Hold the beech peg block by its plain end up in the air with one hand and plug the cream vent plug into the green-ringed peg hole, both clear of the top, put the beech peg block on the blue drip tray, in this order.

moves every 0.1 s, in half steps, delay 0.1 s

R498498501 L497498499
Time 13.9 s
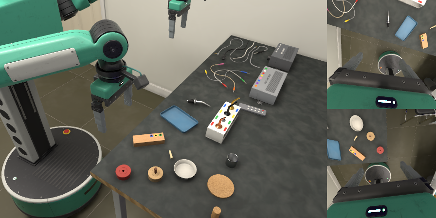C541 R473620373500600500455500411110e385578346 L520612495500600500456500410110e476570577

L494508485500512500500
L489522463500530500460
L482540438500552500500
L477556416500570500500e528518438
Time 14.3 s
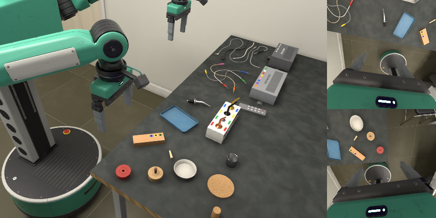C541 R473620374500600500455500411110e385578346 L518616490499600500443500418078e477571575

L474564404499580498500e529520426
L473566403499584498500e531528419
R496498500 L474564404500582500500e527530416
L474566404500582500500e524532414
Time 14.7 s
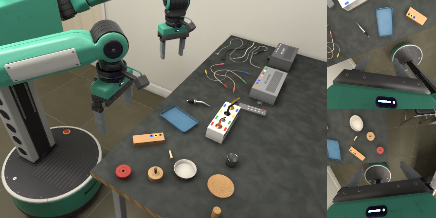C541 R473620373500600500455500411110e385578346 L513632468499600501404500471070e485577556

L473568403497584499500e520536411
L475568406497582499500e516540410
L475570406499582498500e512544406
L475568406499582498500e507544404
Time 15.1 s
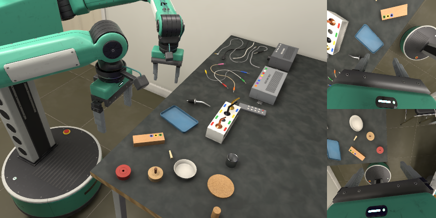C541 R473620373500600500455500411110e385578346 L508645449499600500403499525070e487582543

L474570409500582500500e501548406
L476572408500584500500e495554407
L477574412499584498500e490554404
L478576414497582499500e484556407
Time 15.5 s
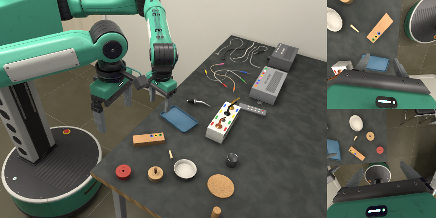C541 R473620373500600500455500411110e385578346 L502663427500600501443499582070e487595518

L482570432497570499500e484554426
L487558455499554498500e485546445
L494536476499534498500e490530465
L498514494e496514485
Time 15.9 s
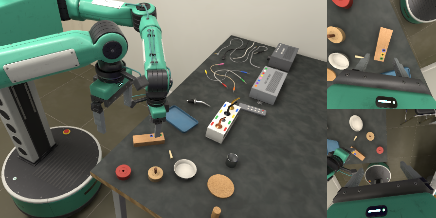C541 R473620373500600500455500411110e385578346 L500675416500600501479499598070e484602507

Le498502496
hold
hold
hold
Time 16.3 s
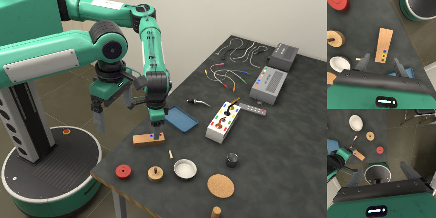C541 R473620373500600500455500411110e385579346 L499676415500600500482500598070e484603506

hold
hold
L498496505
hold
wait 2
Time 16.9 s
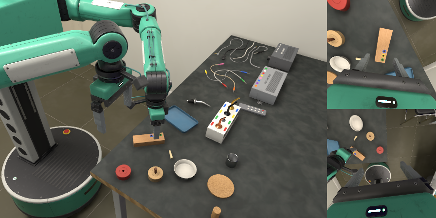C541 R473620373500600500455500411110e385578346 L499676416500600500481500598070e484603506

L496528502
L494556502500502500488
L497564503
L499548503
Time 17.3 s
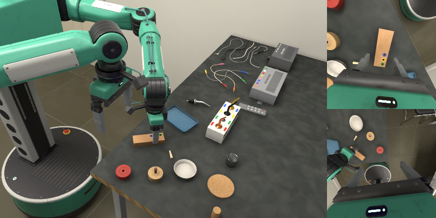C541 R473620373500600500455500411110e385579346 L499684416500600500482500598059e484607506

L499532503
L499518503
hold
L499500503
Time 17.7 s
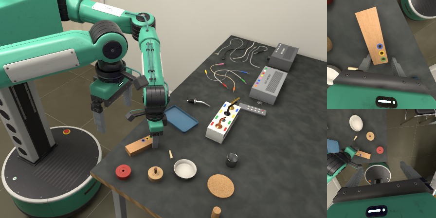C541 R473620373500600500455500411110e385578346 L499690416500600500482500598058e483612505

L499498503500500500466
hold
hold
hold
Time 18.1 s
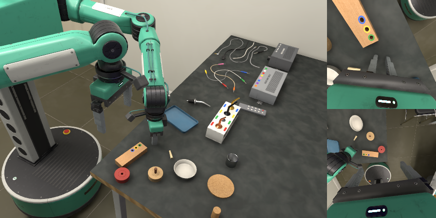C541 R473620373500600500455500411110e385578346 L499690416500600500482500598024e483612505

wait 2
L495470498498494501540e499482498
L488442492498486501540e499468494
L475428476499466498534e493462479
L457434460500448500500e484466463
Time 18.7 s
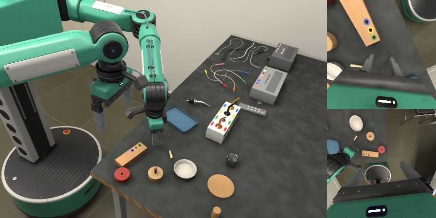C541 R473620373500600500455500411110e385578346 L498684415500600500477500597058e484608505

L443450444500438500500
L437476440500438500500
L446502449500452500500
L464518467500468500500
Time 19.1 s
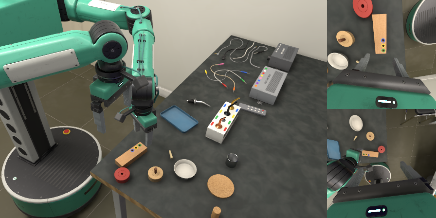C541 R473620373500600500455500411110e385579346 L487675404500600500440500580070e479602495

L484516487500484500500
L495504498
hold
hold
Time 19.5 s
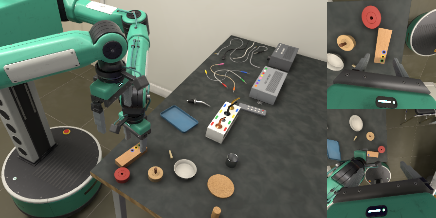C541 R473620373500600500455500411110e385579346 L483677399500600500428500570070e477604490

L499520503
L501544502498500501488
L501554502e494532492
L501546502500500500500
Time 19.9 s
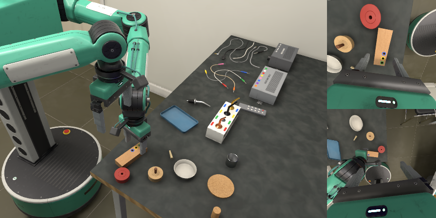C541 R473620373500600500455500411110e385579346 L483682399500600500428500570062e477607490

L498530501
L497518503
L499506503
L499500503
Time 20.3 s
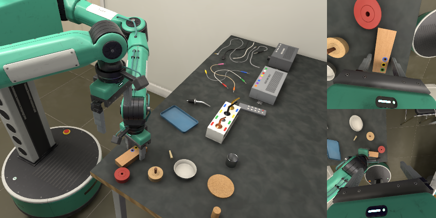C541 R473620373500600500455500411110e385578346 L483690399500600500428500570058e476611489

hold
L499496503500500500466
hold
L499498503
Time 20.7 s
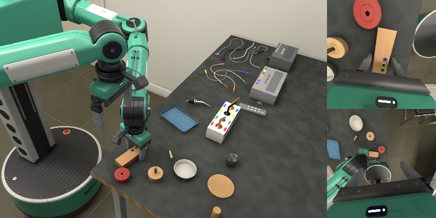C541 R473620373500600500455500411110e385578346 L483690399500600500428500570046e476611489

hold
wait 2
R496510502515506494500 L496474502498498505500
R493524499529510487500 L494448502497494514500
R486538493545516483500 L492424501496486530500
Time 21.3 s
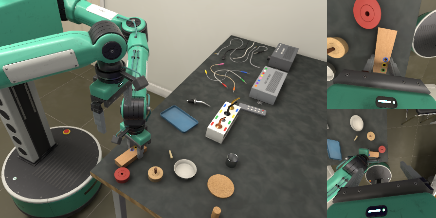C541 R473621373502600504454504411110e384580345 L483688399498600500428499569039e476611489

R484544494557520480460 L488410503494478546500e509492516
R483550496564520481460 L490402507493474555500
R487550501566520482460 L491402508493476555500
R489550505568520486460 L494422511496480547500
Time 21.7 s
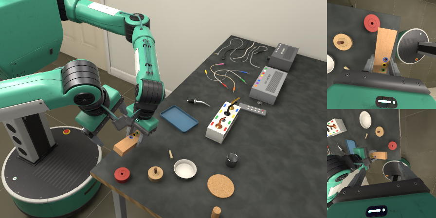C541 R470630372518590540447543427087e370595335 L481670399470595494422479559039e478608494

R491548508568518486477e445588484 L496442511500486535500
R496546515569514488500e458586494 L497470508499494518500
R499542524565512490500e477580501 L498488505
R505534533550508494500e494566507 L500498504501500502500
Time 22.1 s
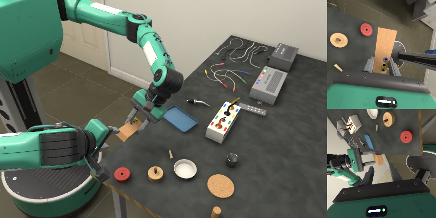C541 R469641373533558575446576465046e357613331 L480658400448585488424460551039e480610496

R510522533531504496500
R508508523513502499500
hold
R498496505500500500500 L497496503
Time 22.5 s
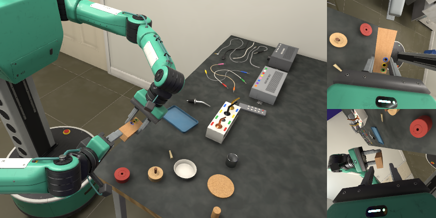C541 R470647378538536585447584488046e356623332 L480658400447584488424459551039e479610496

hold
hold
L499498503
R498498505
R498496505
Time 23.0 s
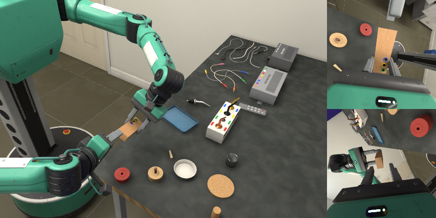C541 R470647379538536585447584488046e356623332 L480658400447584488424459551039e479610496

hold
hold
hold
R512502528
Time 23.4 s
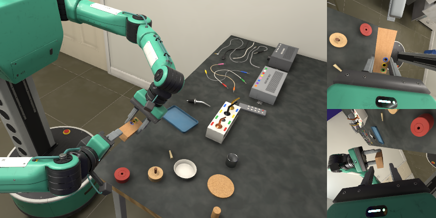C541 R470646379538536585447584488046e356623332 L480658400447584488424459551039e479610496

R527508554502498499500
R533518571
R531524572
R522522560
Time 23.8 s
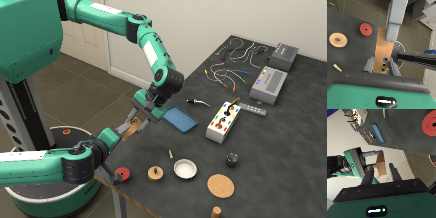C541 R476650390537535586447584488046e362626334 L480658400447584488424459551039e479610496

R514514544500500500486
R508506525e516500506
R503502512
hold
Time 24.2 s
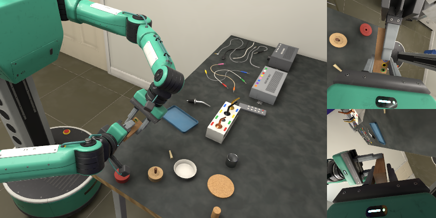C541 R479653397537535586447584488032e367627336 L480658400447584488424459551039e479610495

hold
R499498503498500501468
hold
hold
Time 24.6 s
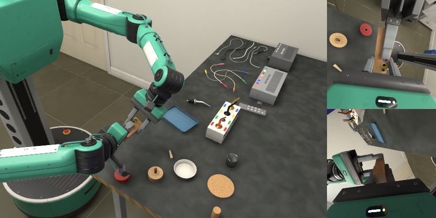C541 R479653397537535586447584488022e367627336 L480658400447584488424460551039e479610496

hold
hold
hold
L499498503500500500519
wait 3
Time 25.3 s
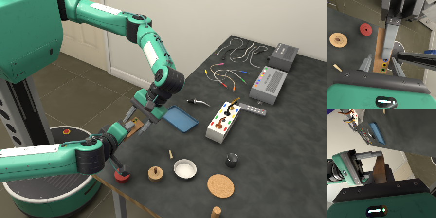C541 R479653397536536586447584488022e367627336 L480658400447584488424459551058e479610495

R494502502 L508488509499500498522
R487512501 L529472522
R475518502502506499500 L562462532503494497500e503470501
R462516503506516499500 L595464533511486489500
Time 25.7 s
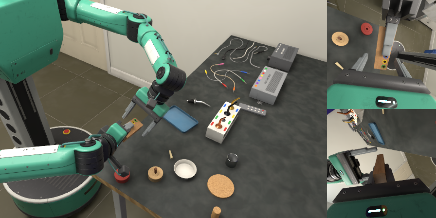C541 R478654397537536586447584488022e366628336 L483655402448584488424460551080e480608497

R454506504510522498500 L607492515521472478460
R452494505513526499500 L602540485529456466500
R454484509513530499500 L583584465531444456500
R456476510514530498500 L564608457529438451500
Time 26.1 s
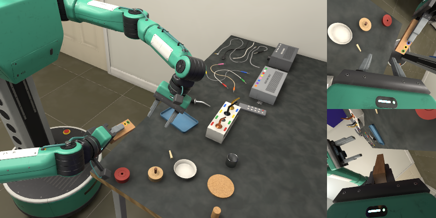C541 R469656398549530582447585501022e352630333 L505655404462592491411466529047e475603488

R462472512513526499500 L542602467522444454500
R472476510511520500500 L523582482514458461500
R484484509506512499500 L511556495506472473500
R494492507 L503524503
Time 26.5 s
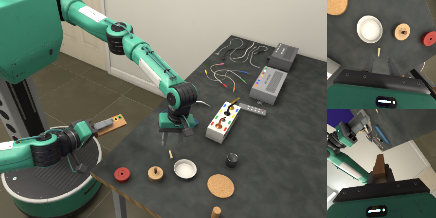C541 R461651400566522572450584521022e337628331 L515677396497600500401497486040e464612473

L500506504500496496500
hold
L493498503500500500500
hold
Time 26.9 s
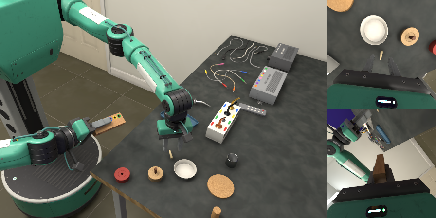C541 R461651400566521572450584521022e337628331 L516679396500600500402500482040e464612473

L498512505
R499498503 L497536503
L495548504500500500482e448538455
L494534507
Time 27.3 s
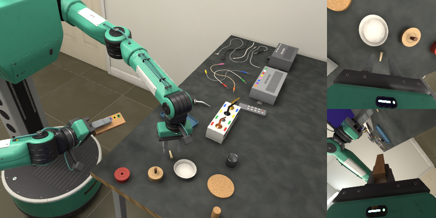C541 R461651400566522572450584521022e337628331 L516683396500600500402500482040e461615471

L494510507
hold
R500496504
hold
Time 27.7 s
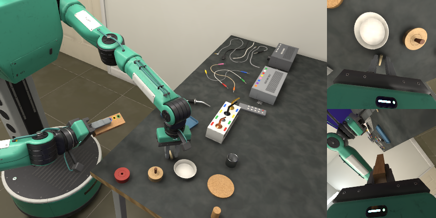C541 R461651400566521572450584521022e337628331 L516688395500600500402500482022e456618467

hold
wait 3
L495498509
R499504503e504508500 L495504509e503510503
R499514503e504516500 L494512507e503518503
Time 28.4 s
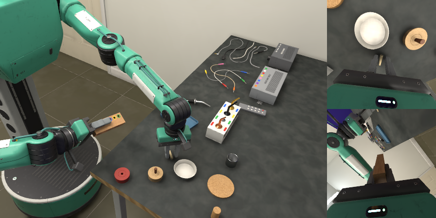C541 R461651400566521572450584521022e337628331 L516688395500600500402500482022e456618466

R499516503 L494514507e500520500
hold
hold
hold
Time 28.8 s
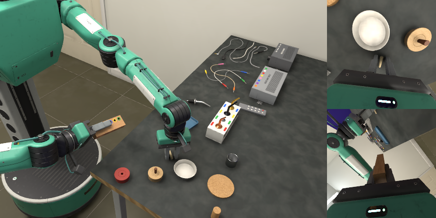C541 R461653400566521572450584521022e337630331 L516690395500600500402500482022e457621467

hold
hold
L494496507500500500478
hold
hold
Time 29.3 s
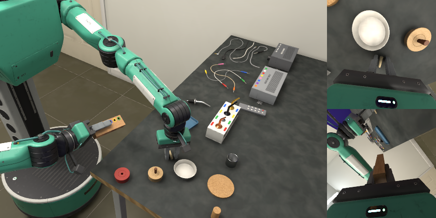C541 R461653400566521572450584521022e337630331 L516690395500600500402500482017e457621467

hold
hold
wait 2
L495494509e508498508
L495478509
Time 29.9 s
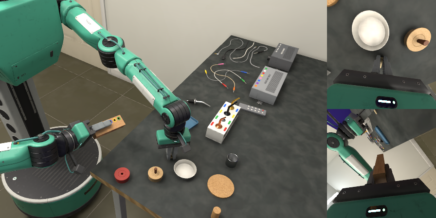C541 R461653400566521572450584521022e337630331 L516690395500600500402500482008e456621466

L493460509496500502500
L487452510485500504500
L482452510473498509500
L482452508466498512500
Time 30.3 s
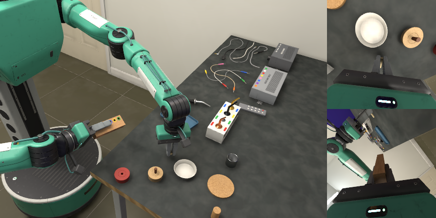C541 R461654400566521572450584521022e337630331 L515684396499600496402499482008e468614478

L476448504462498514500
L466436506451498519500e557494613
L455426511440498523500e554508631
L447420518435498526500e544528642
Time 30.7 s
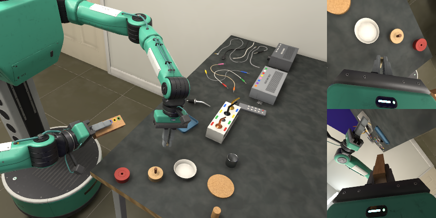C541 R461654400566521572450584521022e337631331 L508671397488592464403481484008e485610509

L442424523435500526500
L440428522435500526500
L435432521435498526500
L431434523437498525500e489592592
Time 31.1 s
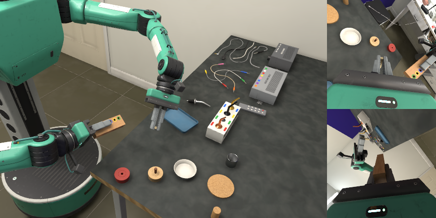C541 R461653400566522572450584521022e337631331 L498657401476567430408461495008e489618530

L428440524437500525500e476606576
L422450520437500525500e463626555
L425464513444500522500
L444486500466498512500
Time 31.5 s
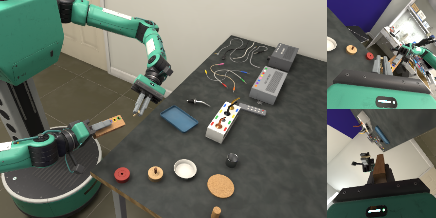C541 R461653400566521572450584521022e337631331 L482645405468525409416448515008e485639547

L464500492
L484504494498500501500
hold
hold
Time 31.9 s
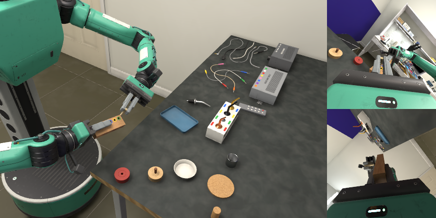C541 R461653400566521572450584521022e337631331 L474643405468509406419446522008e481649548

hold
hold
hold
L497496499
hold
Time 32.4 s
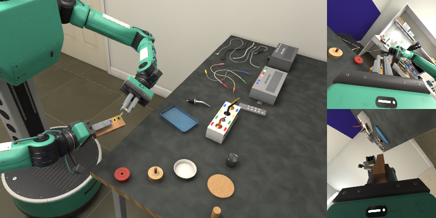C541 R461653400566521572450584521022e337631331 L474644405468510406419446522008e481649548

hold
hold
L494508502504502498500
L492516501507506497500
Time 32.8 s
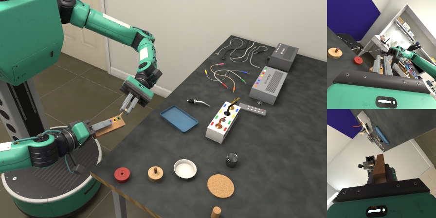C541 R461653400566521572450584521022e337631331 L474643404467510406419446522008e481649548

L492514501508506499500
L493510503
L495504504502502499500
hold
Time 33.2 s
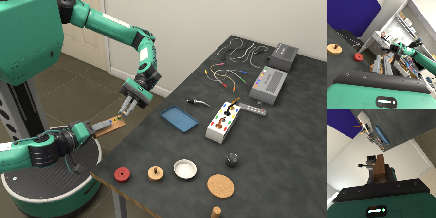C541 R461654400566521572450584521022e337631331 L472647404464514408419445522008e481648547

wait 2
L499500503
L497502503497498499500
L493506505
L492508506
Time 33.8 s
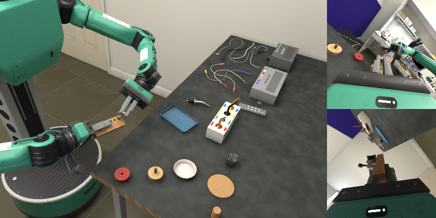C541 R461653400566521572450584521022e337631331 L472647404464514408419446523008e481649547

L495506504
hold
hold
hold
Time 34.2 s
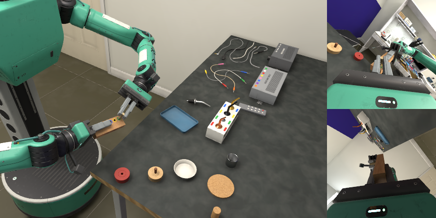C541 R461654400566522572449584521022e337630331 L471649405465514407419446523008e480650548

L493504505501500502500
L492510506
L490514507
R503494501501502497500 L488516507500500500500
L488518507499498503500
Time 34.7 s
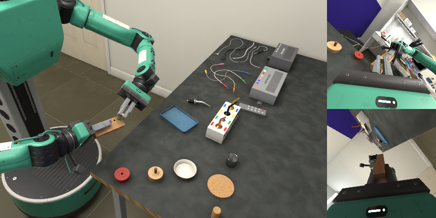C541 R460654400566523572449584520022e337630330 L470650405465513407419445523008e480651548

L485518506
L485520506e496504502
L485520506e498502501
hold
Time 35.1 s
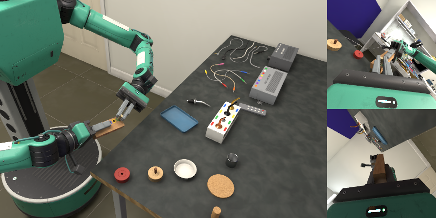C541 R460655400564524573447583519022e337630330 L469652406467511406420445522009e479653550

hold
hold
hold
L497500503
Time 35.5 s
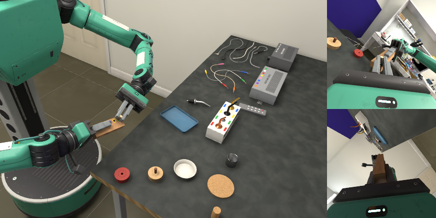C541 R460655400565524572448583519022e337630330 L469653406466511407420445522008e478653550

L501494502504502498500
R502490499 L502490499503504497500
L504490498
L504488500501502497500
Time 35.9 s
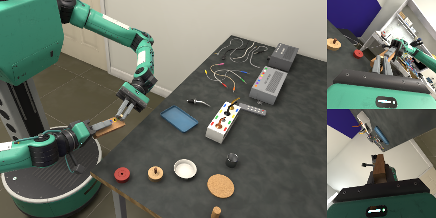C541 R461654400566522572450584521022e337630331 L469652406465513407419445523008e479652549

L505488502
hold
hold
L501494502498498501516
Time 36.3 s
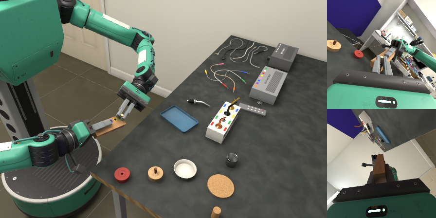C541 R461653400567520571451584522022e337631331 L470651405464514408419446523008e480650548

hold
hold
hold
L499498503503502497540
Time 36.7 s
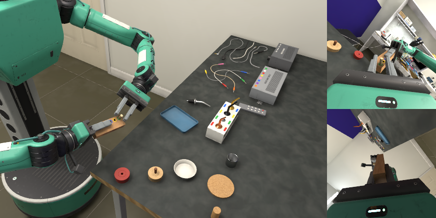C541 R461653400566521572450584521022e337631331 L470650405465514407419446523024e480651548

L498494501513518490540
L497492499524536481525
L492494492533548475500e530428422
L487500486537554473500e525418400
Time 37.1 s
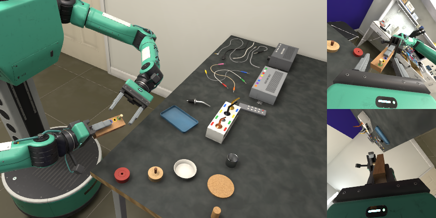C541 R461653400566521572450584521022e337631331 L470650405451529417419451531070e483645544

L485502485537558473500e513422383
L482504488535560474500e499428372
L482508493534562479500e485434363
L481512497533560481500e470444365
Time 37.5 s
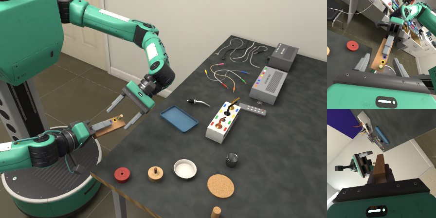C541 R461653400566521572450584521022e337631331 L467651401431557455428455553070e486629521

L482512503529554486500e464454385
L486512508521542489500
L492508508512522493500
hold
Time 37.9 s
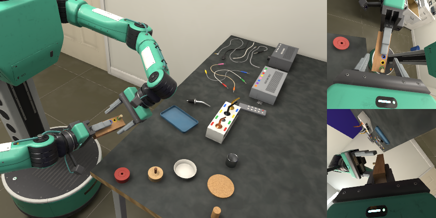C541 R461654400566521572450584521022e337631331 L464654401427568492445449566070e480619497

hold
hold
L493510505
L489520509500502500460
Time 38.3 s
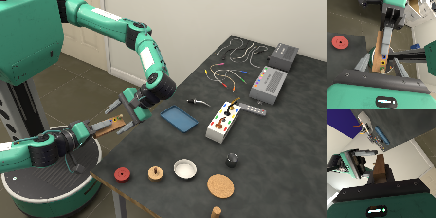C541 R461653400566521572450584521022e337631331 L463655402428569493445449566070e479619496

L493516509500502500460
L498504505499500498464
L497498503
hold
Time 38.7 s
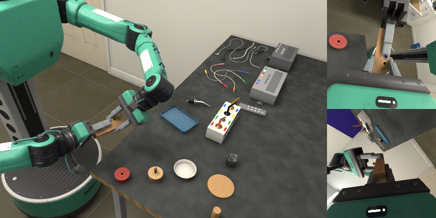C541 R461653400566521572450584521022e337631331 L463657402428569494445450567039e479620497

hold
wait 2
R500498500500502500518
hold
L499498503498500501500
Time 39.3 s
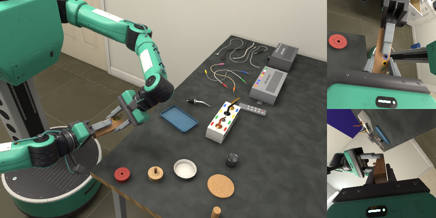C541 R461653400566521572450584521038e337631331 L462657402428570494445450567039e479620497

hold
R487494490500500500510 L510500513
R463486464 L528504534
R442480440 L549508553506490493500e521492543
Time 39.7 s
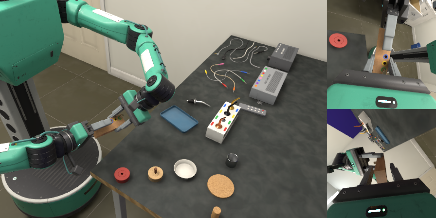C541 R459653398566521572450584522050e335631331 L464658404428569493445450567039e480620497

R431476430 L565510566517472480500
R438478437 L576512572523456468500
R454484454 L579512573524446464500
R473490472 L581512572522440465500e523456595
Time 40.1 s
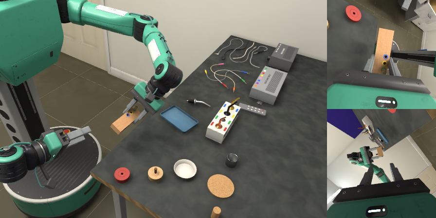C541 R445649384567521571450584522050e319625331 L479661418443581488424454545039e486617512

R489494489 L580512570518438466500e516454589
L582512569514438466500e510460585
L582512569509436466500e506470580
L579514568504436468500e502474575
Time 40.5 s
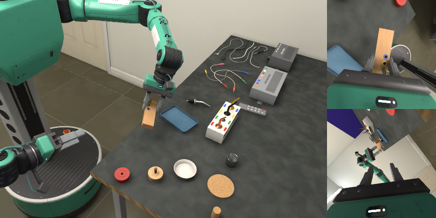C541 R443648381567521572450584522050e315623331 L496664432474594479404474499039e490607532

L580518570500434470500e498478572
L579524566494434470500
L577534563489434470500
L559544551489444474500
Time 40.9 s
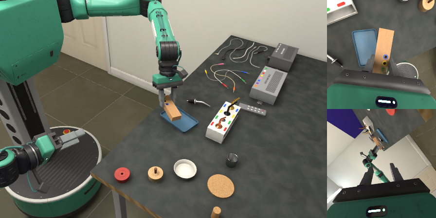C541 R443648381567521572450584522050e315623331 L516670448513595473415497447039e489603553

L536548533491464484500
L515538515494482492500
L504516505
hold
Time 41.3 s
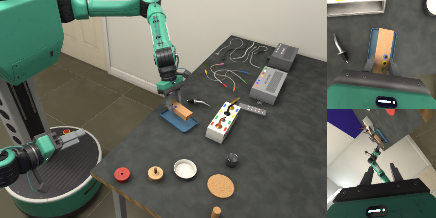C541 R443648381567521572450584522050e315623331 L521678452525593472425500433039e489606556

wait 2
L499498503
hold
R498498501 L500498504
hold
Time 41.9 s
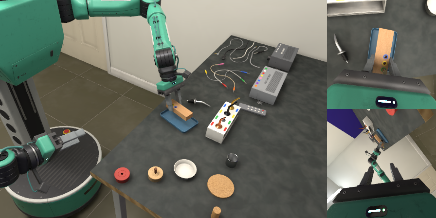C541 R443648381567521572450584522050e315623331 L521678452525593472425500433039e489607556

L499498503
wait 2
L504518498500498500500e502504488
L507538495500496500500e504512479
L504544494
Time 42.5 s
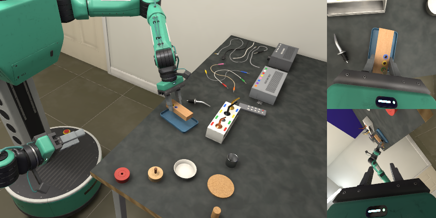C541 R443648381567521572450584522050e315623331 L521679452525593472426500433039e489607556

L502538499
L501524502
L499512503
hold
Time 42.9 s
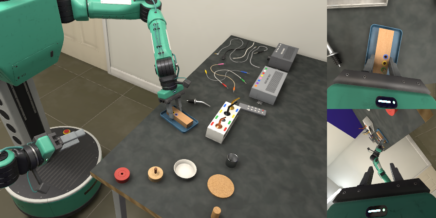C541 R443648381567521572450584522050e315624331 L522688451525593473427500432039e489611553

hold
hold
L499502503500500500514
hold
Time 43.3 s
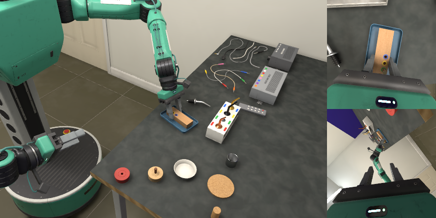C541 R443648381567521572450584522050e315624331 L522688451525593473427500432049e489611553

hold
hold
L498486501
L498462501
L501432502
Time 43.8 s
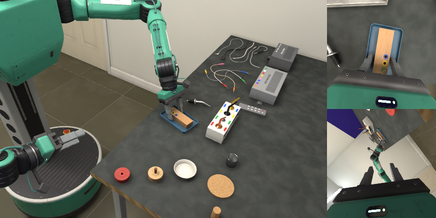C541 R443648381567521572450584522050e315624331 L522688451525593473427500432053e489611554

L499408503e498456510
Re506494498 L499398503e499450507
L498402501e497456503
L498428501
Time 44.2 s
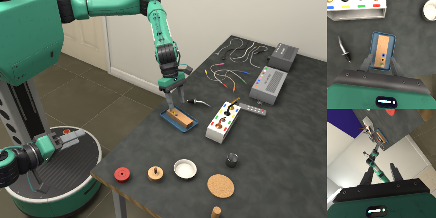C541 R443648381566521572450584522050e315623331 L522670451526593473427500432053e489602556

L499466503
hold
hold
hold
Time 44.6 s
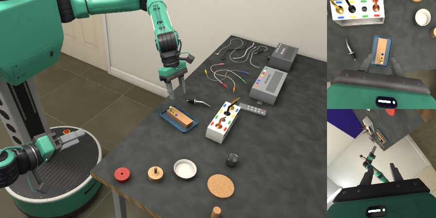C541 R443648381567521572450584522050e315623331 L522661451525593473427500432053e488598556

hold
hold
hold
hold
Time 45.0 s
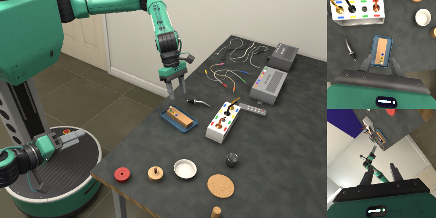C541 R443648381567521572450584522050e315623331 L522661451525593473427500432053e488598556

hold
hold
hold
hold
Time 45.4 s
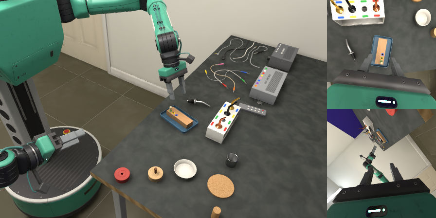C541 R443648381567521572450584522050e315623331 L522661451525593473427500432053e488598556

done
